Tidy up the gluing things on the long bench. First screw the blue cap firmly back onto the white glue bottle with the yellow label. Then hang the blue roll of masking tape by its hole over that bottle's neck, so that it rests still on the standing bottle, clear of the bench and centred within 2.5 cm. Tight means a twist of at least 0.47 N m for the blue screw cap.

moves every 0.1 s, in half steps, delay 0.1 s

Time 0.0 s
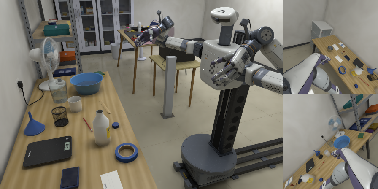C529 R501591582464543417416522549096t515488623i521606624m504606625r487607622l472604602e541612677 L573587447425558530519476595096t515512623i521394624m504394625r487393622l472396602e674609439

hold
B503500506
B509500520
B515500534
B517500537
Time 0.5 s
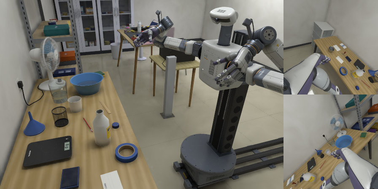C529 R498591574468543415413522544096t515488623i521606624m504606625r487607622l472604602e532612670 L578587442423558526514476596096t515512623i521394624m504394625r487393622l472396602e678609440

B513499528
B505499512
hold
hold
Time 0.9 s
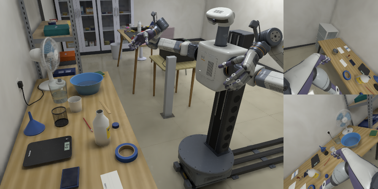C529 R494591565473543414411522539096t515488623i521606624m504606625r487607622l472604602e524612664 L580587438422558522509476597096t515512623i521394624m504394625r487393622l472396602e682609441

hold
hold
hold
hold
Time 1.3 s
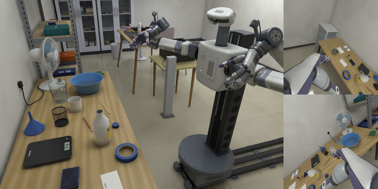C529 R495591565472543414411522540096t515488623i521606624m504606625r487607622l472604602e525612664 L581587438422558522509476597096t515512623i521394624m504394625r487393622l472396602e682609441

hold
hold
hold
hold
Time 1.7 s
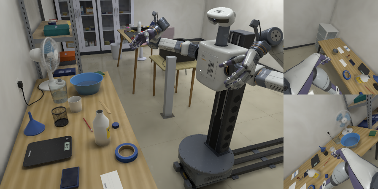C529 R495591565472543414411522540096t515488623i521606624m504606625r487607622l472604602e524612664 L581587438422558522509476597096t515512623i521394624m504394625r487393622l472396602e682609441

Lt500502500i500497499m500499500
Lt500509496i500490495m500494497r500497499l500499499
Lt500516491i500483489m500487492r500492495l499494496
Lt503520487i500480485m500480486r500482488l498487490
Lt500516488i500485487m500485489r500480485l498483486
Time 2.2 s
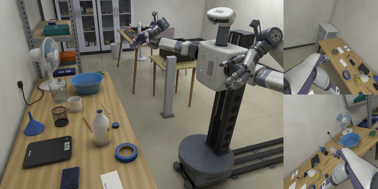C529 R495591565472543414411522540096t515488623i521606624m504606625r487607622l472604602e524612664 L581587438422558522509476597096t515520619i521386621m504388622r487390620l472396602e682609441

Lt501510491i500491491m500491492r500486489l498485485
Lt498504496m500494495r500493494l499491490
Lr500497497l499495494
Rt500502501i500498501m500498500r500498500l500498501 Lt499498501i500502502m500502502r500502502l501501501
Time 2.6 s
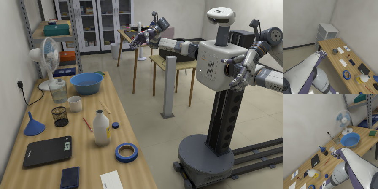C529 R495591565472543414411522540096t515488623i521606624m504606625r487607622l472604602e524612664 L581587438422558522509476597096t516536607i521371607m504372610r487371606l470378587e682609441

R494510492504496501500t500512501i500488501m500488500r500488500l500491505 L487510502499502502500t500491508i500511510m500512510r500512510l502511511
R488522479509492503500t500511501l500492504 L467522503499504504500t500488509
R480536466516488503500t500513500i500488500m500488500r500489500l501493503 L444538503499506504500t500489508i500512509m500512509r500512509l501512510
R476548453520484505500t500511500i500489500m500488500r500488500l501489503 L424548505498508506500t500492505i500513508m500511507r500511507l500505504
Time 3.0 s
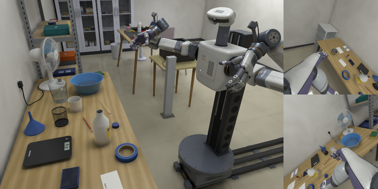C529 R494594563475546415409519537081t515499624i521594626m504596625r488596622l472596607e523613662 L577590439421557523512477597096t515527615i521380616m504381618r487381614l472387596e680609440

R472556446521480505500t500505500i500498500m500498500r500493500l500496502 L413556505497508508500t500495503i500507504m500506504r500506503l500504503
R469560443523478506500t500503500i500499500m500499500r500498500l499497501 L409560506497508508500t500496502i500506503m500505502r500505503
R467562442525478507500t500505500i500498500m500499500r500497500l499500499 L408562508497510508500t500496502m500502501
R468562440525478507500t501517499i500491500m500494499 L408562508497510508500i500501501
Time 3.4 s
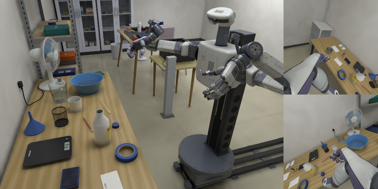C529 R488606552485559421404510526069t515506624i521589626m504590625r488588622l473586610e519617655 L558602440420554527519479596096t515520619i521390621m504389623r487389619l472392600e671613436

R469562438525476507500t500501500i500499500m500499500r500499500l500502499 L406562507497508509500t500496500i500505502m500504501
R471562439525476509500t500498500i500499500m500497500r500499500 L406562507497508509500t500500501i500501500m500501500
R470562441525478509500l499504499 L406562507497510509500t500495502i500502501m500501500
R470562441525478507500 L409562506497510508500t500487503i500504501m500502500
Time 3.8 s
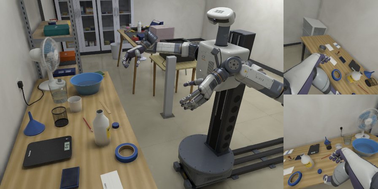C529 R483618541494571430401503512060t515512624i521585626m504587625r488586622l474584611e516619647 L541613442419550531525482595096t515516620i521393623m504392624r487390620l472393600e661618432

R470562441525478507500 L409560506497508508500t500499500i500499500m500499500
R471562439525478509500l499503499 L409560506497508508500m500498500e431544497
R471562439525478509500 L408562508497508509500i500496499e429542503
R471562439525478507500 L406560507497508509500
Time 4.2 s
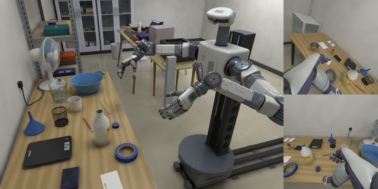C529 R476633527501584446400496493060t515509624i521584626m504585625r488585622l473585610e512621632 L520627444419546537534486593096t515514622i521392623m504391624r487390620l472393600e642630431

R470562441525478507500l500502499 L407560505497508508500
R471564439525478509500l499503499 L407562505497510508500
R471566439525478509500 L407560505497508509500
R472568441525478507500 L409560506497508509500
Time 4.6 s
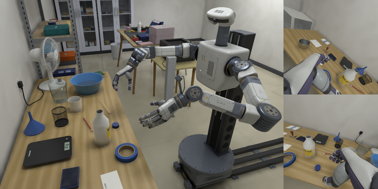C529 R470647515504593462403494476060t515509624i521584626m504585625r488585622l473584611e512622617 L500640446419542542542490590096t515515621i521391623m504390624r487390620l472393600e626640435

R474570442525478507500 L408562508497508508500
R475572445525478509500 L407560510497508508500e425530533
R477576445525478509500 L406560514497508508500e425526537
R477580450523480508500 L408558514497508509500e421522542
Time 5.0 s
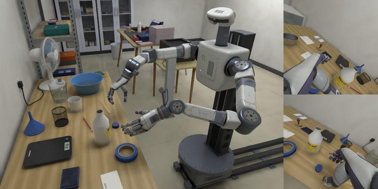C529 R464662504504598481409496459060t515510624i521584626m504585625r488585622l473584611e514624599 L481653449420538546548495588096t515515621i521391623m504390624r487390620l472393600e611647442

R481582457521480507500 L413558518497508508500
R486578468519482507500 L421550519497506508500
R492566480515488505500 L438540520498504506500
R496550492509492503500 L454530518499502504500
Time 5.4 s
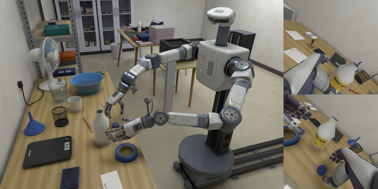C529 R460679496501600497416499446060t515510624i521584626m504585625r488585622l473584611e520628584 L463664453421535551554499584096t515515621i521391623m504390624r487390620l472393600e596650451

R501530498506496502500 L473516512
L488506504
R500500500 L499500497500500500500
L501498498
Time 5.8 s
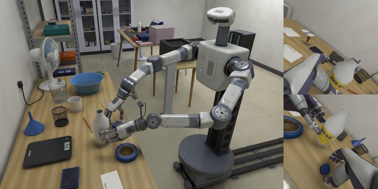C529 R460684496500600500417500444060t515509624i521584626m504585625r488585622l473584611e521629582 L458668456421534551554500584096t515515621i521391623m504390624r487390620l472393600e592651454

R500500500
R500504500 L497500503
R500514500 L487502508
R500524500 L476504515
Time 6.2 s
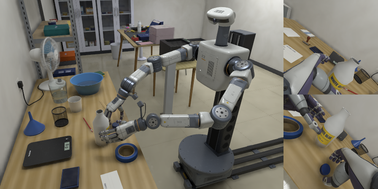C529 R460685496500600500417500444060t515509624i521584626m504585625r488585622l473584611e521630582 L458668456421534551555500584096t515515621i521391623m504390624r487390620l472393600e591650455

R498530499 L465506522
R498534499 L462506525
R500528500 L462506525
R499520502 L464506523
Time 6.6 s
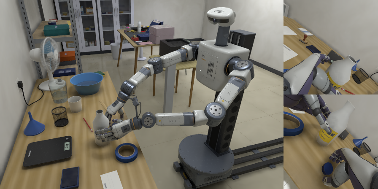C529 R460690496500600500417500444060t515509624i521584626m504585625r488585622l473584611e522632580 L452669460421534551555500584096t515515621i521391623m504390624r487390620l472393600e585649459

R499510502 L470504519
R500504500 L478502514
L490502505
hold
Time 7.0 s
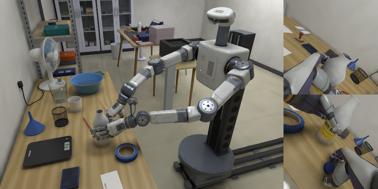C529 R460693496500600500417500444060t515509624i521584626m504585625r488585622l473584611e523634580 L445670464421534551555500584096t515515621i521391623m504390624r487390620l472393600e578647466

hold
hold
Rt500509500i500492500m500492500r500492500l500499498 L498500499t500493503i500508503m500509501r500509501l500508505
Rt500512500i500489500m500488500r500488500l500495498 L497500501t500489503i500512503m500513501r500513501l501511506
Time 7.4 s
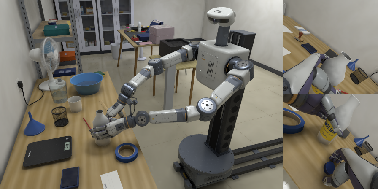C529 R460693496500600500417500444060t515510624i521584626m504585625r488585622l473584611e523633580 L445670464421534551554500584096t515515621i521391623m504391624r487390620l472393600e578647466

Rt500512500i500488500m500488500r500488500 Lm500511501r500510501
Rt499500500i500499500m500499500r500494500l499493499 Lt500492501i500511500m500513500r500513501l501509504
Rt500507499i500495499m500498500r500495500l499492500 Lt500497500i500511500m500513500r500513500l500507503
Rt501518496i500490498m500496499 Lt500496500i500511500m500512500r500512500l500507503
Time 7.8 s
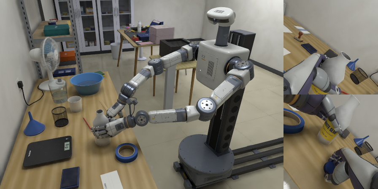C529 R460693496500600500417500444041t515519624i521574626m504575625r488572622l472575609e523633580 L445670464421534551554500584080t515503624i521409625m504409625r487408622l473407608e578647466

Rt503530491i499483496m500491497 Lt500488500i500512500m500499500r500498500l500516502
Rr500498500 Lt500499500i500512500l500513501
Rt503527492i499482496m500490498r500497500l501497500 Lt500493501i500501500m500502500r500501500l500503499
Rm501490498 Lt501480502i500507500m500508500r500502500l500498500
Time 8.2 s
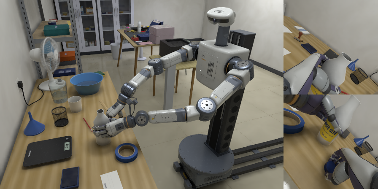C529 R460693496500600500417500444034t515524624i521573625m504574625r488569622l472571609e523633580 L445670464421534551555500584077t515504624i521416626m504409625r487408622l472418609e578647466

Rt502525492 Lt501466500i500511499m500511499r500503500l500497500
R500496500t502524493i500484496 Lt502465499i500516499m500509499r500504500l500502500
R500478500500498500500t502521495i500486497m500492498 Lt501468498i500518499m500510499l500503500
R500454500500496500500t502519495i499487497 Lt501470498m500511499r500505500
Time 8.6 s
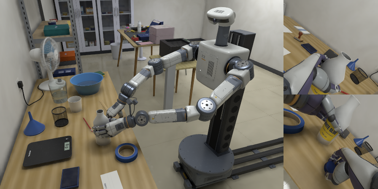C529 R460692496500600500417500444034t515524624i522572626m504573626r488567622l473569609e523633580 L445670464421534551555500584070t516498625i521414625m504412625r487411622l472415609e578647466

R498428499500496500500t502517496i499488497m500493498 Lt500471498i499518498r500505500l501504501
R500412500500494500500t502516496i499489497 L500496500
R499400502500494500500t502515496m500494498 L500482500
R500394506500492500500i499490498 L501464504
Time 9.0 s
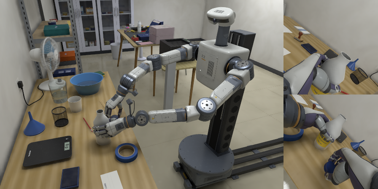C529 R460674496500600500419500441035t515523624i521572625m504573625r488567622l473569609e519624584 L445669464421535551554500584069t515498624i520415625m504413625r487412622l472416609e578647466

R500390513500492500500t502517496i499489498 L503450527501504503500l501502500
R502394524500492500500t502520495i499488497m501493498 L510450555499508502500e511500487
R499398538500492500500t502521494i500487497 L514468581500510500500e511510493
R497406552500490500500 L515486595500512500500
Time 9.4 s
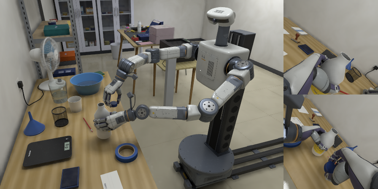C529 R460655499499600500423500437035t515523624i521572625m504573625r488567622l473569609e517616587 L446661471423534554557500582069t514498624i520415625m503413625r487412622l472416609e580647464

R493416568500490500500m500493498 L516498599500512500500
R494430578501492498500 L516496599500512500500
R493442591499492497500e482490581 L517496601500514500500
R495454598500492500500 L516496599500514500500
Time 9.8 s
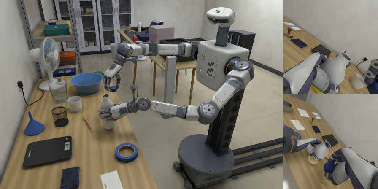C529 R458637516500600500427500431035t515523624i521572625m504573625r488567622l473569609e513609604 L450661495428534561565500576069t514498624i520415625m503413625r487412622l472416609e581654467

R493468606500492500500 L517498597500514500500e495516520
R493478606500492500500 L516496599500514500500e492514523
R493486599501492498500 L516498599500512500500e491512525
R493488591501494498500t501520495 L516496599500512500500
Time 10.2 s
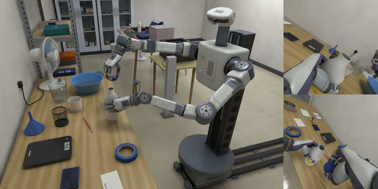C529 R456632538500600500431500427035t515523624i521572625m504573625r488567622l473569609e512609624 L453661515434534567572500570069t514498624i520415625m503413625r487412622l472416609e580658472

R495490575501496498500 L516496599500512500500
R497492556500496500500 L517496597500514500500
R500496530 L515498590500512500500
R500498511 L514496581500512500500e486504529
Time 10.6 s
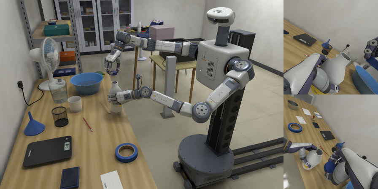C529 R456630550500600500433500425035t514523624i521572625m504573625r488567622l473569609e513610634 L457661536441534573577500563069t514498624i520415625m503413625r487412622l472416609e577661480

Rt502519495 L512498568500510500500e488502523
L510496550500506500500e491500518
L505498527e496500511
L503496510500502500500i501517499l500503501
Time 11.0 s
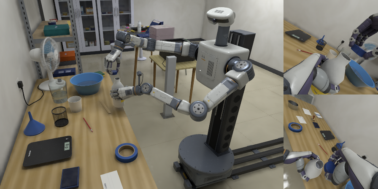C529 R455630550500600500433500425035t514523624i521572625m504573625r488567622l473569609e513610634 L459661547444534576580500560069t514498624i520415625m503413625r487412622l472416609e575661484

hold
hold
hold
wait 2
R502498501 L502496501
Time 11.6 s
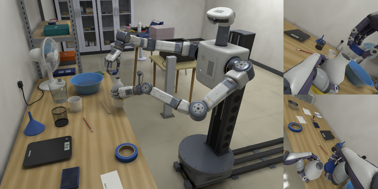C529 R455630550500600500433500425035t514523624i521572625m504573625r488567622l473569609e513610634 L459661547445534576581500559069t514498624i521415625m504413625r487412622l472416610e575661484

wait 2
R513500494
R522502485
R526508480
R526512481
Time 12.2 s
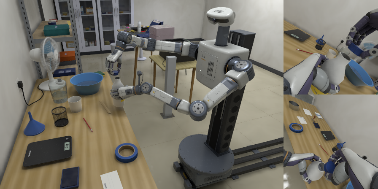C529 R458631548500600500433500425035t514523624i521572625m504573625r488567622l473569609e513610634 L459661547445534576581500559069t514498624i521415625m504413625r487412622l472416610e575661484

R519514488
R512514491
R506514496t503519495i499488497
R503514499 Ll501502500
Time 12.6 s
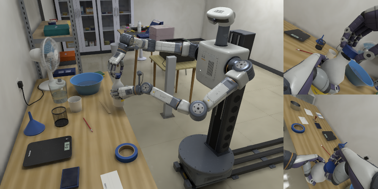C529 R461634545500600500433500425035t514523624i521572625m504573625r488567622l473569609e513611634 L459661547445534576581500559069t514498624i521415625m504413625r487412622l472416610e575661484

R502514501
R502514501
R502514501
R502516501
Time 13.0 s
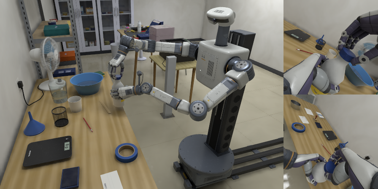C529 R462637545500600500433500425035t516523624i521572625m504573625r488567622l473569609e513613634 L459661547445534576581500559069t514498624i521415626m504413625r487412622l472415609e575661484

R502516501t502520495
R502514501
Rt501522494i499487497 Lt504471498m501510498l501504501
hold
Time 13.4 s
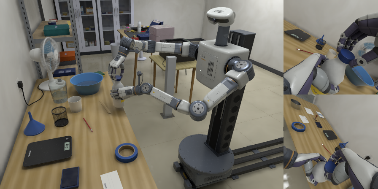C529 R462639545499600500433499425035t516523624i521572625m504572624r488567622l473569609e513614635 L459661547445535576581500559069t513498624i520415626m503413625r487411622l472415609e575661484

hold
R500508500501528498500 Lt505470499l500503500
R500508500501556498500
R499506497500580500500
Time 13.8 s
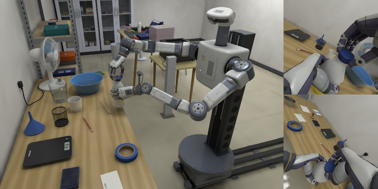C529 R461639545500600500425500434035t515523624i520572625m504573624r488567622l473569609e513613634 L459661547445534576581500559069t513498624i520415626m504413625r487411622l472415609e575661484

R499502497500592500500
R499502497500586500500 Li500517498l501504501
R499502497500570500500
R500502500500542500500
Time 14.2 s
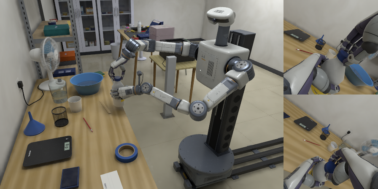C529 R461639545500600500401500487035t514523624i521572625m504573625r488567622l473569609e512610627 L459661547445534576581500559069t514498624i520415625m504413625r487412622l472416609e575661484

Rt503520495 Ll501502500
hold
L503496499
hold
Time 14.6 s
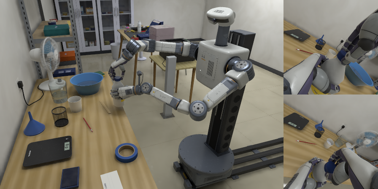C529 R461639545500600499400500499035t514523624i521572625m504573625r488567622l473569609e512609623 L459661547445534576581500559069t515498624i520415625m504413625r487412622l472416609e575661484

R500502500502512501500 L503496499500494500500
R500502500502530501500 L502496501500484500500
R500502500500550500500 L504496501500476500500
R500502500500562500500 L504494501500470500500
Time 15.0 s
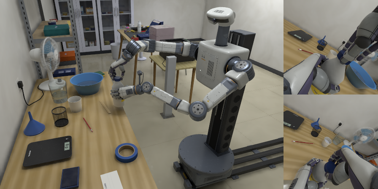C529 R461639545500600500402500518035t514523624i521572625m504573625r488567622l473569609e512608618 L459661547438534570575500566069t515498624i520415625m504413625r487412622l472416609e576665488

R500502500500570500500 L504496501500466500500e500524547
R500502500501572498500e510472429 L504496501500466500500e493510538
R499502502501572498500e516454429 L504496501500466500500e487496530
R499500502502572501500e522452425 L502492501499466502500e482488528
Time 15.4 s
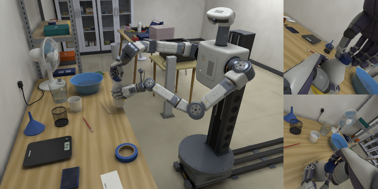C529 R460640545500600500423501563035t514523624i521572625m504573625r488567622l473569609e514602605 L459661547423535553557500582069t514498624i520415625m504413625r487412622l472416609e575668496

R499500502502572501500e526464420 L502494501499466502500e477482528
R499502502500570500500 L503496503500466500500e475476529
R499500502500566500500e529500417 L504494501500468500500e474472525
R501504503501556498500e534502416 L504496501500472500500l500504501e477472524
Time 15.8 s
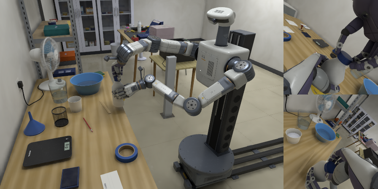C529 R460640545500600500463500593035t514523624i521572625m504573625r488567622l473569609e519598588 L458661546412534533535500593069t514498624i520415625m504413625r487412622l472416609e571663502

R502500501500538500500t502510498i500494499m500496499 L502494501500480500500e481476517
R502498501500518500500t501500500i500500501m500499500
Rt500498500i500502500m500502500r500502500l500502500 Lt505470499l501502500
Rt500497500i500504500m500505500r500505500l500505500
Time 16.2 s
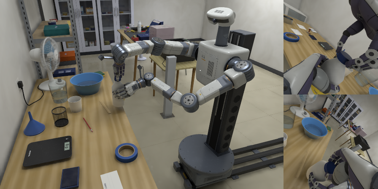C529 R460639545500600500480500598037t514521624i521572626m504573625r488567622l473569609e523599579 L458661546410534525527500596069t514498624i520415625m504413625r487412622l472417610e569660504

Rt501492500i500508500m500509500r500511500l500513500
Rt501492500i500507500m500506500r500511500l500512500
Rt501494500i500504500m500502500r500509500
Rt501498500 Lt501470499l500503500
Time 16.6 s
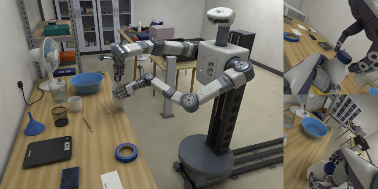C529 R460640545500600500479500598053t514513624i521580625m504581625r488579622l473582609e523599579 L458661546410534525527500596069t516498624i520415625m504413625r487412622l472417609e569660504

Rt501500500
R502496501500492500500e493484519 L503498499500504500500e498498489
R506494500500476500500t500501500 L501496498500512500500e499486468
R509494503500458500500 L501496498500520500500e496478450
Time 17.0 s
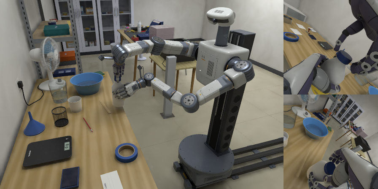C529 R460639545500600500475500597053t515513624i521580625m504580625r488581622l473582609e523598580 L458661546410534527529500596069t516498624i520415625m504413625r487412622l472417609e569660503

R508496503500440500500 L501496498500526500500e501480443
R504498501500424500500 L501498496500528500500t500470498r501504500l501502501
R500498500498406499500 L499496496500528500500
R503498499498396499500 L499496497500528500500e511490457
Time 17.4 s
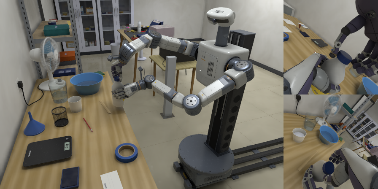C529 R461639546500600501434500575052t515513624i521580625m504580625r488581622l473582609e518591597 L458661546417534543546500589069t515498624i520415625m504413625r487412622l472417609e569657493

R504498501498394499500 L499496497500530500500
R504500501500394500500 L499496497500530500500
R502500501500394500500 L499498497500528500500
R501498498498394499500 L499496497500528500500
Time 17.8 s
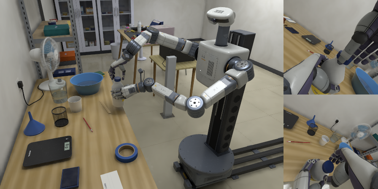C529 R461639546500600501400500499052t515513624i521580625m504580625r488581622l473582609e515590624 L458661546429534561565500576069t515498624i520415625m504413625r487412622l472416610e572655483

R500500500498394499500 L499498497501528498500e502472465
R499500502497400501500t500505500i500495500m500495500r500495500l500495500 L499496497500526500500
R500498500497414501500 L499496497500524500500
R498498499498442499500t500505500i500495500m500495500r500495500l500495500 L501496496500516500500
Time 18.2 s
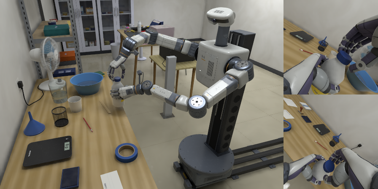C529 R461639546500600500420500439048t515515624i521578625m504578625r488579622l473580609e515596635 L458661547440534573577500563069t514498624i520415625m504413625r487412622l472416610e572651478

R500500500498474499500t500504500i500501500m500495500r500494500l500495500 L501496496
R502500501500492500500t500504500i500501500m500495500r500495500l500495500
Rm500495500r500494500l500495500
Rt500504500m501500500r500494500l500495500
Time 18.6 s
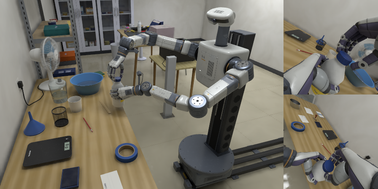C529 R461639546500600500433500425040t515521624i521578626m504573626r488571622l473573609e515599637 L458661546444534575580500560069t513499624i521415625m504413625r488412622l472416610e572649476

Rm500501500r500494500l500495500 Lt504470499i500516499r500504500
R503500499500516500500t500504500r500494500l500495500 L502498501501496498500
R503500499500540500500t500504500r500494500l500495500 L502496501500486500500
R503500499500568500500t500501500r500494500l500495500 L504496501500478500500
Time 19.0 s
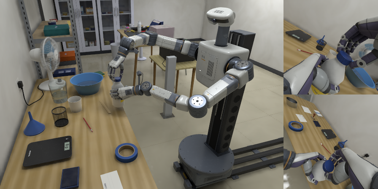C529 R461639546500600500428500431038t515524624i521578626m504575626r488565622l473567609e515599637 L458661546442534574579500561069t514498624i521415625m504413625r487412622l472416610e572649477

R502500501500588500500t501507499i500495500m500496499r500507500l500505500e503458461 L506496502500470500500e498524531
R502500501500600500500t503515496i500490498m501494498l500507500 L505496504500466500500
R501498498500604500500t503524493i500486498m501493498 L504496506500466500500
R500500500502604501500t504528490i499485497m500493498 L504496506500466500500
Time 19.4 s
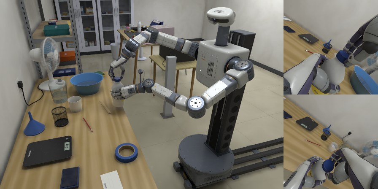C529 R461639546500600499401500487033t514526624i521576625m504571625r488569622l472571609e516591630 L458661546428534560564500577069t516498624i520415625m504413625r487412622l472417610e572654483

R500500500502604501500i499485497 L504498506500466500500
R500498500502598501500t506527490i499483496m500492498r500498500l500498500 L504496506500466500500e484500545
R500498500502586501500 L505496504500464500500e477484541
R500500500502574501500i499482497 L505496504499468502500t500471498l501502500e475476536
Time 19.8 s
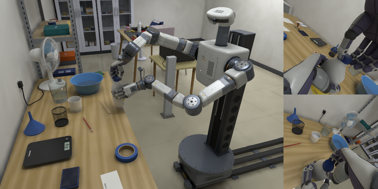C529 R461639546500600500416500555032t512528623i522577625m504571625r488570622l472571609e516589611 L458661546416535541544499590069t516498624i520415626m504413625r487412622l473417610e569657492

R500500500500562500500 L505498504499472502500e479472531
R502500501500546500500 L503496503499480502500
Rt511527491i498483496m500491497 L504496501
R502500501t514527491m500490497 Le496494501
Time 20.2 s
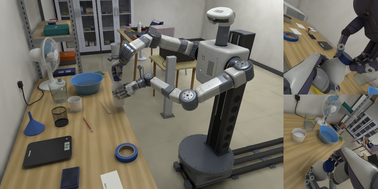C529 R461639546499600500443500582031t507528623i523576626m504572625r488568622l472570609e518591597 L458661546410534526528500596069t514498624i520415626m504413625r487412622l473416609e565652499

R500498500501502498500t516527491
Ll500504501
hold
R502498501500504500500t516527490i497483496
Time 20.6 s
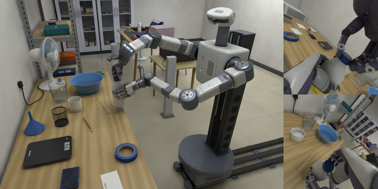C529 R461639545500600500443500582031t508528623i523576625m504571625r488568622l472570609e518592596 L458661546410534526528499596069t515498624i520415626m504413625r487412622l473416610e565652499

R502498501500516500500
R500500500500530500500t517528490
R500500500500538500500
R500500500500536500500t516527490m500494498
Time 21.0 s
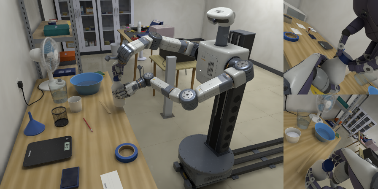C529 R461639546500600500455500589028t510529623i522576625m504569624r488568622l472570609e519593593 L458661546410534527528499596069t515498624i520415626m504413625r487412622l473416610e565651499

R502500501500524500500
hold
Rt518526490i497481496m501496499 Lt500471498l499503501
hold
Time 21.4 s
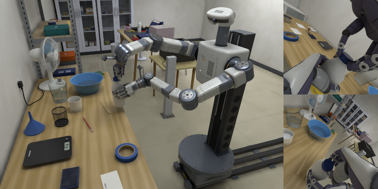C529 R461639546500600500466500594027t510530623i522576625m503568624r488568622l472570609e520595587 L458661546410534527529499596069t515498624i520415626m504413625r487412622l473416610e565651498

hold
R500498500500522500500
R499500502500538500500e526514439
R500500500500530500500t519525490i497480495
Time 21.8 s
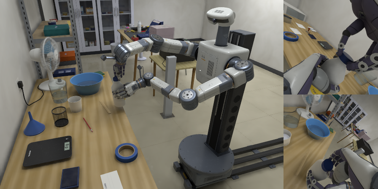C529 R461640546501600500478500598022t515534622i521576626m504565623r488568622l472570609e522596582 L458661546410535527528499596069t514498624i520415626m503414625r487412622l472415610e565651498

Rt513519492m500498499
Rt507517494i500479495m500496500r500496500l500497500
Rt496517493i501486497m500496499 L505496504499498502500
Rt495518493m500496500l500496500
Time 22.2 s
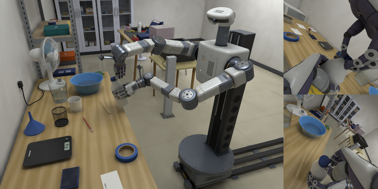C529 R461639546501600500483500599011t523540621i519568624m504562623r488567622l472569609e524597579 L458661546410535526527499596069t515498624i520415626m503414625r487413622l472415610e565651499

Rt497518492i502486497m500497500r500497500l500497500
R500494500t500514494i501487497m500497500r500497500l500497500
R500486500499500502500i501488497m500497500r500497500l500497500
R499478497t500501500i500493498m500501500r499500500l500500501
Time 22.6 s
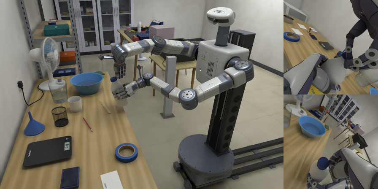C529 R461639546501600500484500599000t517555615i520562624m504558623r488563622l472565609e524597579 L458661545410535525526499596069t517498624i520414626m503414625r487413622l472416610e565651499

R499470497t499482506i501505500m500511502r500509500l500508501e515486482 L505498504t496472498i501519498l501502500
R501468498t498463509i501516502m500520503r500519500l500514501e516482480
R501470498t500466508i501520502m500522502r501516500l499519499e514486484 Lt495472498r500503500
R502480501t499469504i500517501r500511500l501515499e508494488
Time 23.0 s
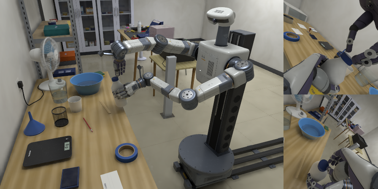C529 R461633546500600500484500599034t516526624i521575626m504575626r488577622l472577610e526594575 L458661546410534525527499596069t513498624i521415625m504414625r487413622l472415610e565652499

Rt499484501i500508500m500508500r500506499 Li500516499m501508499l501504501
Rt499491500
Lt502471499
Rr500501500
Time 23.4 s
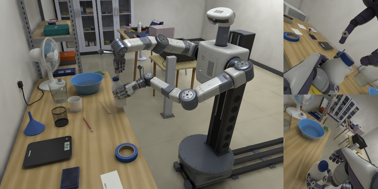C529 R461632546500600500484500599057t515511625i521583626m504583626r487583621l473586609e527593575 L458661546409534525527500596069t512498624i520415625m504414625r487413622l472415610e565652499

hold
L503498499502500507500e500496494
L503498497503500516500t503471499m500508499r500503499l501503501e500492487
L501500496503500520500
L501500496504500518500
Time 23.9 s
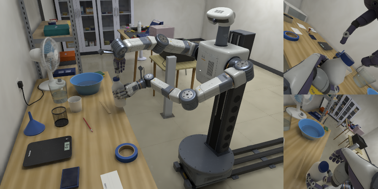C529 R461632546500600500484500599058t515511625i521583626m504583626r487584621l473586609e527593575 L459661546407527526527501596069t513499624i520415625m504414625r487413622l472415610e565651498

L503500499502500511500
Lt504470499r500504500l501502500
hold
hold
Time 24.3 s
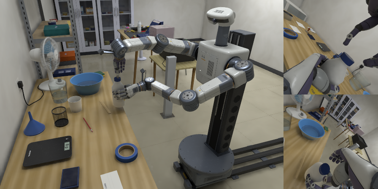C529 R461632546500600500484500599058t515511625i521583626m504583626r487584621l473586609e527593575 L458661545405520526527501596069t514498624i520415626m504414625r487413621l472415610e566652498

R500510500500494500500t500503500i500499500m500499500r500497500l500497500
R500520500500490500500t501510499i500495499m500497499
R500526500500488500500t500504500i500498500m500499500 Ll500503501
R502526501500486500500t500511499i500493500m500496500
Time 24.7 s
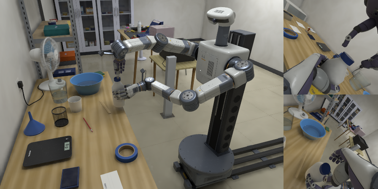C529 R461634545500600500480500598053t515514625i521582625m504582625r487582621l473584609e526592578 L459661545405520526527501596069t515498624i520415626m504414625r487413622l472415610e566653498

R503524499500486500500t499496500i500501500m500499500
R503520499500484500500i500501500 Ll501502500
R500512500500466500500t500493500e483486547
R500504500500442500500t500497500e480472574
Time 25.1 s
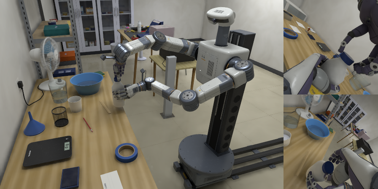C529 R461639545500600500470500595049t515516624i521579625m504580625r487581621l473583609e523590584 L459661545406520526527501596069t515498624i520415626m503414625r487413622l472415610e566653498

R501498503500420500500
R504498501498410499500t500505500i500495500m500495500r500495500l500496500
R504498499498416499500
R503498499500432500500t500505500i500495500r500495500l500496500
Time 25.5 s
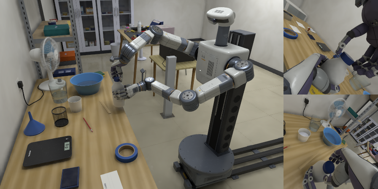C529 R460640545500600500426500568051t515514624i521579625m504579625r487580621l473582609e520583601 L459661545406520526527501596069t515498624i520415626m503414625r487413622l472415610e566653498

R503498499500460500500t500504500i500495500m500495500r500495500l500496500
R502500501t500504500i500495500r500495500l500496500
Rt500504500i500499500m500496500r500495500l500496500
Rt500504500i500501500m500496500r500495500l500496500
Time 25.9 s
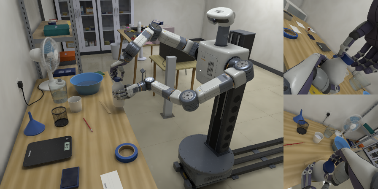C529 R461640545500600500408500540039t515519624i521574626m504572625r488573621l473577609e519582611 L458661545405520526527501596069t515498624i520415626m503414625r487413622l472415610e566653498

Rt500499500m500495500r500495500l500496500
R500500500500504500500t500505499i500495499m500499499r500497500l500495500
R500500500500524500500t501516496i500489498m500497498l500496500
R503500499500546500500t502518496
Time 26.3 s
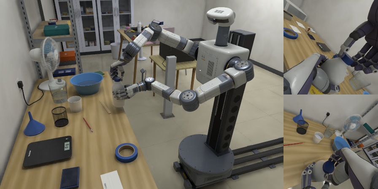C529 R460640546500600500410500543037t515520624i521573625m504571625r488567621l473571609e519582609 L459661545405520526527501596069t515498624i520415626m503414625r487413622l472415610e566653498

R503500499500556500500t503519496i499490498m500495499 Lt501471498l500502500
R503500499500554500500t506520495i498488497
R502498501500534500500t509523494i498486497m500492498
Rt512525493i498484496m500491497 Lt503471499l500504501
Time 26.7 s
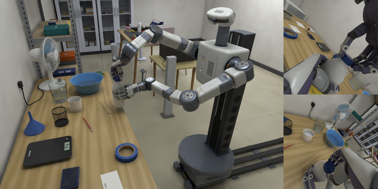C529 R461640545500600500428500570034t509523623i522573625m504572625r488567621l473569609e520584601 L459661545406520527527501596069t513498624i520415626m503414625r487413622l472415610e566653497

R501498503502504501500t513526492i498484496m500490497
Rt514528492i498482496m500489497r500498500l500498500
hold
R503498499500512500500
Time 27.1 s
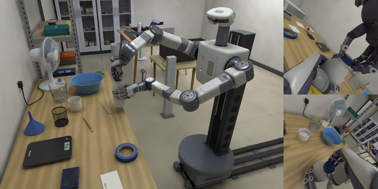C529 R461640545500600500432500574033t509524623i522572625m504571625r488566621l473568609e520585599 L459661545406520527528501596069t513499624i520415626m503414625r487413622l472415610e566653497

R502498501500528500500t515529491
R502500501500532500500 Lt504470499l500503500
Rt518529490
R502500501500508500500
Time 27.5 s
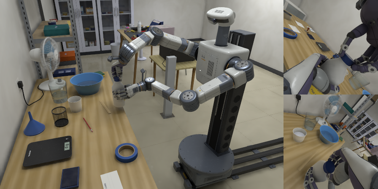C529 R461640545500600500444500583032t508525623i523572626m504571625r488565621l473567609e520586594 L459661545406520527528501596069t513499624i520415626m503414625r487413622l472415610e566653497

Rt519528491i496481495
R502498501 Lt505470499l500504501
Rt515521494i498485496m500492497
Rt506507499i499495499m500497499 L501496498500494500500
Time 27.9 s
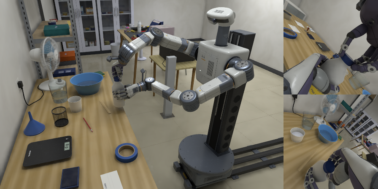C529 R461640545500600500444500583032t508525623i523572626m504571625r488565621l473567609e520586594 L459661545406520528528501596069t514499624i520415626m503414625r487413622l472415610e566653497

R502496501t500499500i501501500m500501500r500501500l500501500
Rt500497500i500504500m500504500r500504500l500504500
Rt500496500i500505500m500506501r500506500l500506500
Rt504485500i499514499m500513500r500513500l500517500
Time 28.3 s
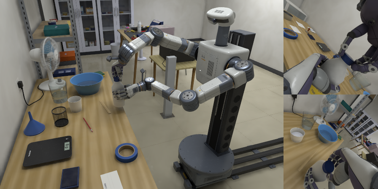C529 R461640545500600500445500583036t507522623i524574626m504571625r488566621l473569609e520586594 L458661545405520526527501596069t515499624i520415626m503414625r487413622l472416610e566653498

Rt507484500i498508499m500510500r500512500
Rt506490501i498505500r500512500
Rt504499500i498499500 L502498501500502500500t501471498l501502500
hold
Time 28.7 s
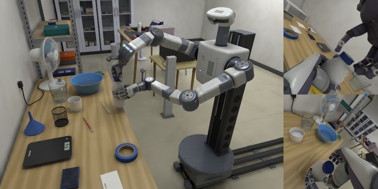C529 R461640545500600500445500584061t513508624i522584625m504583625r488580622l472585610e521587594 L458661545405520525526501597069t516498624i520415626m503414625r487413622l472416610e565653498

Rt501502500
hold
R500486500t500496500i500504500m500504500r500504500l500504500
R500464500
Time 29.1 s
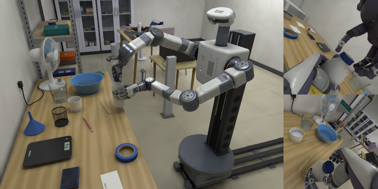C529 R461640545500600500445500584059t515510624i521583625m504584625r487584622l472585609e521587593 L458661545405520526527501596069t515498624i520415626m503414625r487413622l472416610e566653497

R506450502499494502500t500497500 L502496501
R515452505500482506500l500501500
R521462512500472511500 L501496490e500492487
R523474514502466513500 L497496471500502500500e504492472
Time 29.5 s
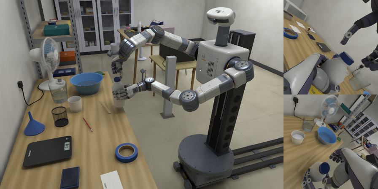C529 R462632546498600500441499581066t515506624i521587625m503587625r487587622l472589609e522582596 L458661545405520526527501596069t515498624i520415626m503414625r487413622l472416610e566653498

R525484513502464513500 L495496449500504500500e513502458
R526490511500464511500 L492496432500506500500t501471499l500503501e527522452
R526490511500464511500 L493498417500508500500e536536451
R525490513502464511500 L491498406500508500500e543538449
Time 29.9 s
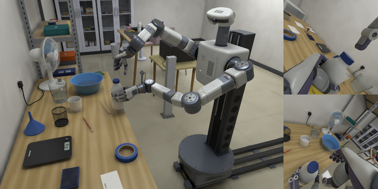C529 R467627549488599499421491561066t515506624i521587625m503587625r487587622l472590609e523574613 L457661534406520529530501595069t515498624i520415626m503414625r487413622l472416610e570656488

R527492514502464513500 L488496396499508502500
R527494514500464513500 L488496390499508502500
R525496513500464511500 L490496390500508500500t501471499l501502500e536506447
R524494515502464511500 L490496390500508500500e539520463
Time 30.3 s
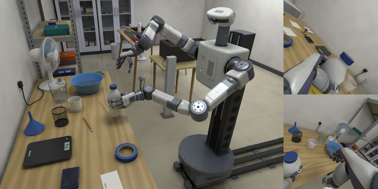C529 R471626551480598497410484541066t515506624i521587625m503587625r487587622l472590609e524571623 L455661515408519534535502594069t515499624i520415626m503414625r487413622l472416610e576658479

R524494515502464513500 L487498392499508502500e534524476
R524494515500464513500e513496560 L487498387497508501500e529518478
R525496513500466511500 L489498392498508499500
R525494513502464511500 L491498393500508500500
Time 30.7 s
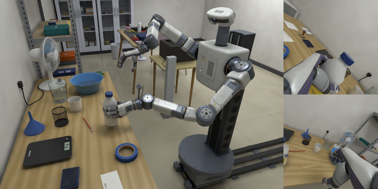C529 R476625554472596491404474513066t515506624i521587625m503587625r487587622l472590609e527571638 L451661490411519541542502591069t514499624i520415626m503414625r487413622l472415610e584661471

R525496513502466511500 L490500401499508502500
R523496514500468511500 L490506414499506502500
R519496513499472510500 L493516436500504500500
R516496510499478508500 L497528461500504500500
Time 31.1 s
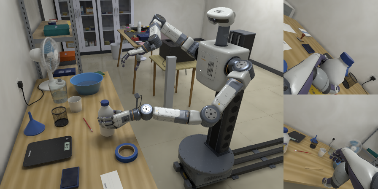C529 R480624556468594486406467492066t515506624i521587625m503587625r487587622l472590609e529573647 L449662472413519545546503589069t514499624i520415626m503414625r487413622l472415610e584658466

R511498506501486504500 L498532480
R506498502 L500530494
L500518500t501485501i501508500m500504500r500502500l500502500
L502504501t501500500i500501500m500501500r500501500l501500500
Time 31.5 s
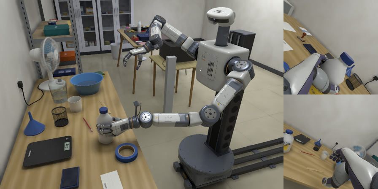C529 R482624557466592482409463482066t515506624i521587625m503587625r487587622l472590609e530575653 L449669466413519547548503588069t514499624i520415626m503414625r487413622l472415610e584659468

Lt500502500i500498500m500498500r500498500
Lt500503500i500496500m500496500r500495500l499493499
Lt500508500i500487500m500487500r500488500l499487496
Lt501518495i501476496m501475497r500477497l500481492
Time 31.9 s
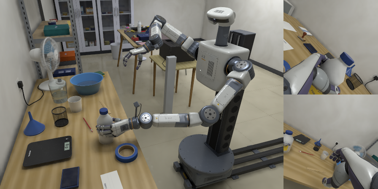C529 R482624557466592482409463482066t515506624i521587625m503587625r487587622l472590609e530575653 L449669466413518546548503588076t514502624i520412626m503412625r487411622l472413609e584659468

Lt501515495i501480496m501480498r501481497l501487493
Lt501507497i501490496m501489498r501489498
Li500498499l500496498
L500504500t500498501
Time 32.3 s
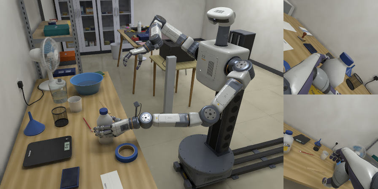C529 R482624557466592482409463482066t515506624i521587625m503587625r487587622l472590609e530575653 L449669466413519546548503588096t515518620i521390622m504389623r487389619l473397603e584659468

R497502501 L499504497
Ll499497498
hold
L499500502
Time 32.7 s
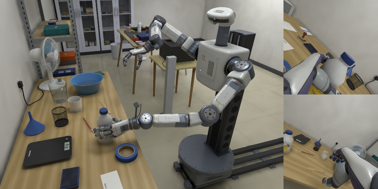C529 R482624557466592482409463482066t515506624i521587625m503587625r487587622l472590609e530575653 L449670466413519546548503588096t515516621i521390622m504389623r488389620l472393601e584659469

hold
L503500499t500505497i500495496m500494496r500495496l500494496
L518498491t500510494i500490493m500490493r500494495l500490492
L537496479t501510494r500493495l500493494e538500458
L559496466499498497500r500493496l500495496
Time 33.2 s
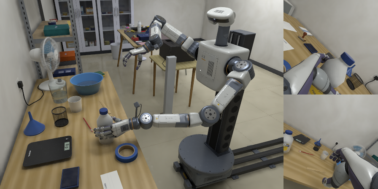C529 R482624557466592482409463482066t515506624i521587625m503587625r487587622l472590609e530575653 L451669465413519546547503588096t515523617i521383617m504382618r488384616l471385594e587660465

L569494461496498492500t500503498
L565498461492496480500
L551504465487494470500
L537508468485494465500
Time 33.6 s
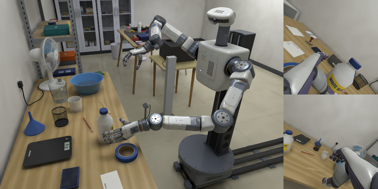C529 R482624557466592482409463482066t515506624i521587625m503587625r487587622l472590609e530575653 L463669458414526544546503589096t515527614i521380615m504379616r488379613l472383593e597656454

L529510472485494465500
L524508473485492465500e499434474
L522508474483492464500e493440483
L519508477483492464500e488450492
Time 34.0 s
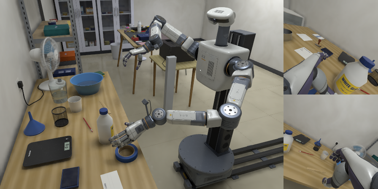C529 R482624557466592482409463482066t515506624i521587625m503587625r487587622l472590609e530575653 L470672451421550535541501591096t515527614i521380615m504379616r488378613l472383593e599642445

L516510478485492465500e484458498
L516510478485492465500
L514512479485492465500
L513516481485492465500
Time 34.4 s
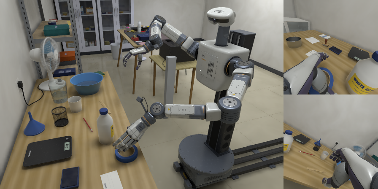C529 R482624557466592482409463482066t515506624i521587625m503587625r487587622l472590609e530575653 L474675446435572523536502593096t515527614i521380615m504379616r488378613l472383593e596633444

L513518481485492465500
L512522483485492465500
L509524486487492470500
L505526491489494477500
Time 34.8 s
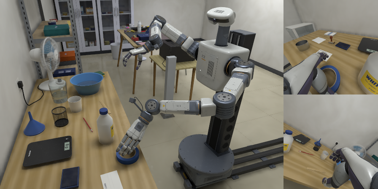C529 R482624557466592482409463482066t515506624i521587625m503587625r487587622l472590609e530575653 L478679441454588511531504595096t515527614i521380615m504379616r488378613l472383593e590629448

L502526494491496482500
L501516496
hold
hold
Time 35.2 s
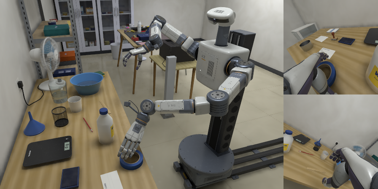C529 R482624557466592482409463482066t515506624i521587625m503587625r487587622l472590609e530575653 L479684440465594505529506595096t515527614i521380615m504379616r488378613l472383593e585629451

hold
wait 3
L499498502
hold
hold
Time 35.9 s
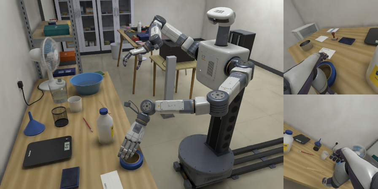C529 R482624557466592482409463482066t515506624i521587625m503587625r487587622l472590609e530575653 L479684440465594505529506595096t515527614i521380615m504379616r488378613l472383593e585629451

hold
L510500484
L520500469
L529504453e528494476
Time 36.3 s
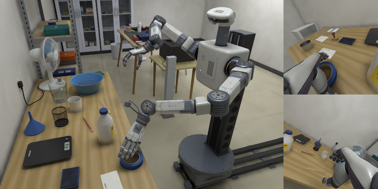C529 R482624557466592482409463482066t515506624i521587625m503587625r487587622l472590609e530575653 L481684437465594505529506596096t515527614i521380615m504379616r488378613l472383593e587629450

L529510453
L523522464
L513534481
L505536493
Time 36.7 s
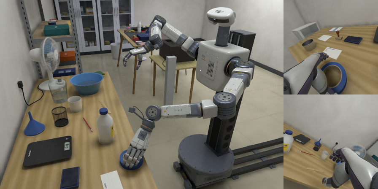C529 R482624557466592482409463482066t515506624i521587625m503587625r487587622l472590609e530575653 L485687430465594505529506595096t515527614i521380615m504379616r488378613l472383593e592629447

L501530498
L499516502
hold
L500500500
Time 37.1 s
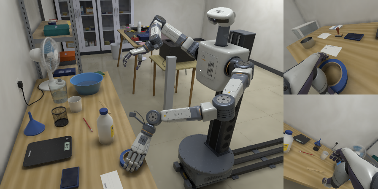C529 R482624557466592482409463482066t515506624i521587625m503587625r487587622l472590609e530575653 L486692429465594505529506595096t515527614i521380615m504379616r488378613l472383593e592632447

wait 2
Lt500492505i500512508m500511508r500513508l500512509
Lt500488507
Li500514508m500512508r500513507l500511508
Lt500493504m500506503l500504502
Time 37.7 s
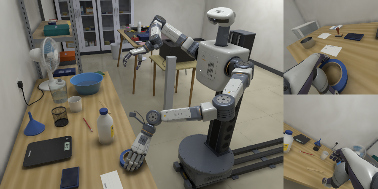C529 R482624557466592482409463482066t515506624i521587625m503587625r487587622l472590609e530575653 L486692429465594505529506595096t515519620i521389622m504388623r488389620l472396602e592632447

Lt500498501i500502501m500506501r500505501
Lt500491503i500504501m500502500r500505501l500501500
Lt500479505i500510503m500505500
Lt501468506i499516504m500508501
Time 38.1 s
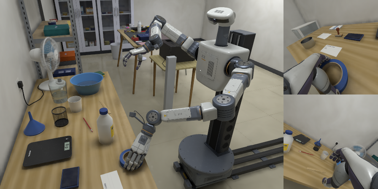C529 R482624557466592482409463482066t515506624i521587625m503587625r487587622l472590609e530575653 L486692429465594505529506595096t515516621i521392623m504392625r488396622l473402605e592632447

L500488500t501467505i499518505m500511502
L498466499i499519505r500504501
L495438502t500476504i499515504m501510501
L492416510501504498500t500482504i499513504m501508501r500504501e500460494
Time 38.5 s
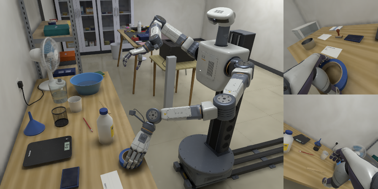C529 R482624557466593482409463482066t515506624i521587625m503587625r487587622l472590609e530575653 L485688429465594505529506596096t515512623i521391623m504391625r487396622l473402606e592631447

L485402518499510497500t499486503i499511503m501507501r500503500e495448496
L477398524500514500500t499488503i499509503m501507501r500502500
L470400530500516500500t499488503
L468398531500516500500m501506501
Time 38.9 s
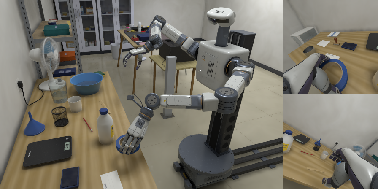C529 R482624557466592482409463482066t515506624i521587625m503587625r487587622l472590609e530575653 L482668433466594507536506593096t515514622i521392623m504391625r487397622l473402606e591622446

L467400533500516500500t500489503
L465400534500518500500t500490503m501505501e476452521
L460408541500518500500i499507503
L451412549500518500500t500487504i499508503r501502500
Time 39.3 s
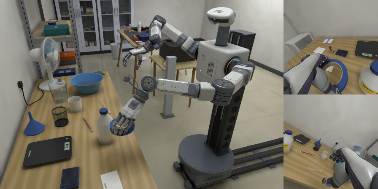C529 R482624557466592482409463482066t515506624i521587625m503587625r487587622l472590609e530575653 L475647440468594511547506588096t515515622i521392623m504392625r487398622l473402606e586614449

L443438559500518500500t500476505i499513504m501508501r501503501
L434466568499518502500t500467505i499517504m501510501r501504501
L430490573499518502500t500468505
L432504572500516500500
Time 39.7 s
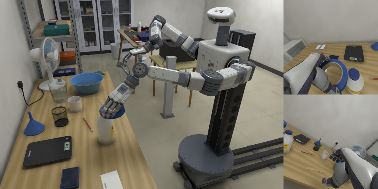C529 R482624557466593482409463482066t515506624i521587625m503587625r487587622l472590609e530575653 L460636455469594516560506580096t515513622i522392623m504392625r488398622l473402606e573607464

L440508562500512500500t500474504i498516504m501509501
L452508551499510502500t500480504i498513504m501508501r500503501
L470504532499506502500t500483504i498511503m501507501
L487502512t500486503i498510503m501506501r500502500
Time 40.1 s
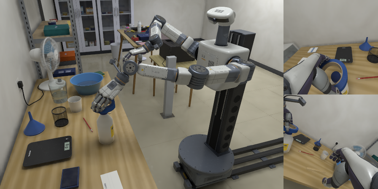C529 R482624557466593482409463482066t515506624i521587625m503587625r487587622l472590609e530575652 L451638466471594518566506575096t515514622i521392623m504392625r487397622l473402605e565607477

Lt500488503i498508503m501505501r501501500
Lt500489503i498506502
Lt500492502i499505501m501503500
L500502500t500493502i499505501
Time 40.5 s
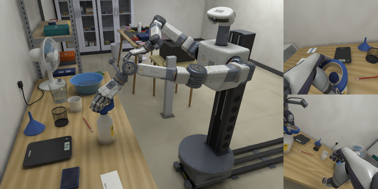C529 R482624557466592482409463482066t515506624i521587625m503587625r487587622l472590609e530575653 L450638467470594518566506575096t515515622i521392623m504392625r488398622l473402605e563607480

L500518500t500494502
L503538499502500501500t499494502i499506502r500501500
L503554499503500503500t499490503i499507503m501505501
L503558499503500503500t499485504i499508503m501505501r500501500e511528476
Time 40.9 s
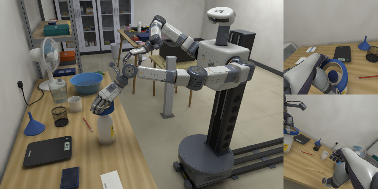C529 R482624557466592482409463482066t515506624i521587625m503587625r487587622l472590609e530575653 L450643467470593519566506575096t515516622i521393623m504392624r488398622l473402605e564610478

L503554499503500503500t500475505i499514504m501508502r500503501e509524480
L502544501t500468505i499518504m501510501r500504501
L503534499502500501500m501511501
L500526500t500477505i499514504m501509502r500503501l499498499
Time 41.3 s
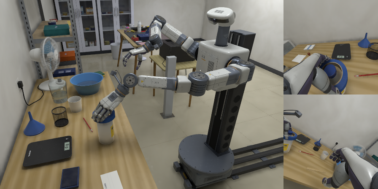C529 R482624557466592482409463482066t515506624i521587625m503587625r487587622l472590609e530575653 L451655467468593521566506575096t515513622i521393624m504392625r487398622l473401605e566616474

L500512500t500493502i499505502m500503501r500501500l500499500
Lt500502500i500499500m500499500r500499500
Lt500503499i500497498m500497498r500497500l500497499
L501498498t500504499i500494497m500495497r500495499l500496498
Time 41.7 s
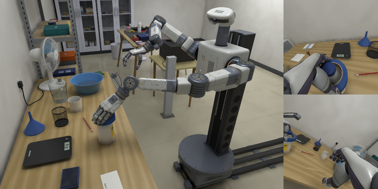C529 R482624557466592482409463482066t515506624i521587625m503587625r487587622l472590609e530575653 L450656467468592521566505575096t515516622i521392623m503391625r487397622l473401605e566617474

Lt500512493i500482487m501487490r500485492l499482487
L500500500t503513491i500482486m500491493
Lt500509494i500490493m500493495
L500498500t502503498i500500499r500494496
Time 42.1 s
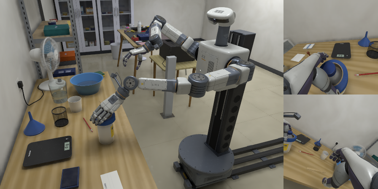C529 R482624557466592482409463482066t515506624i521587625m503587625r487587622l472590609e530575653 L450656466468592521566505575096t516528614i521377612m504380617r487383615l472384594e566617474

L500486500t499500500i500504503
L500468500t497498500
L502444501t499498500
L504428501
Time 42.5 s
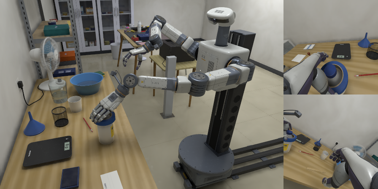C529 R482624557466592482409463482066t515506624i521587625m503587625r487587622l472590609e530575653 L451652466468592521566505575096t514528614i521379614m504379616r487379612l472382592e566616474

L526428509
L558436516e549466428
L585454517
L596470521502502501500
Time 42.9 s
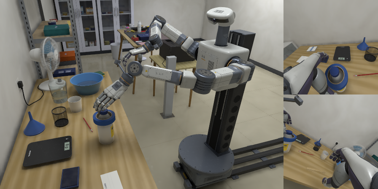C529 R482624557467592482409463482066t515506624i521587625m503587625r487587622l472590609e530575653 L458637469468592521566506575096t515527614i521379615m504379616r487379612l472382592e570609467

L593482524
L583484523
L568488518e546490461
L552492514501500498500
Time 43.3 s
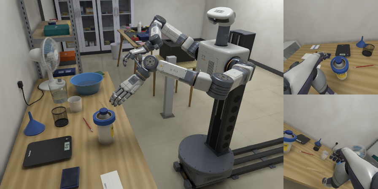C529 R482624557466592482409463482066t515506624i521587625m503587625r487587622l472590609e530575653 L476633473467592521566506575096t515527614i521379615m504379616r487379612l472382592e584607452

L531496509
L511498504
hold
hold
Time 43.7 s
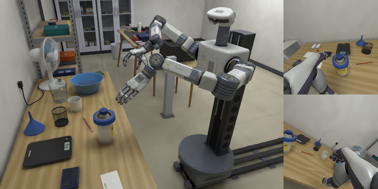C529 R482624557466592482409463482066t515506624i521587625m503587625r487587622l472590609e530575653 L482632475468592521566506575096t515527614i521379615m504379616r487379612l472382592e589606448

L500500500
hold
hold
hold
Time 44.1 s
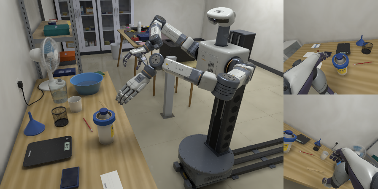C529 R482624557466592482409463482066t515506624i521587625m503587625r487587622l472590609e530575653 L482632475468592521566505575096t515527614i521379615m504379616r487379612l472382592e589606448

hold
hold
hold
hold
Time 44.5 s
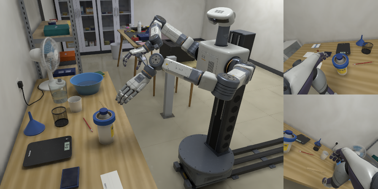C529 R482624557466592482409463482066t515506624i521587625m503587625r487587622l472590609e530575653 L482632475468592521566505575096t515527614i521379615m504379616r487379612l472382592e589606448

done
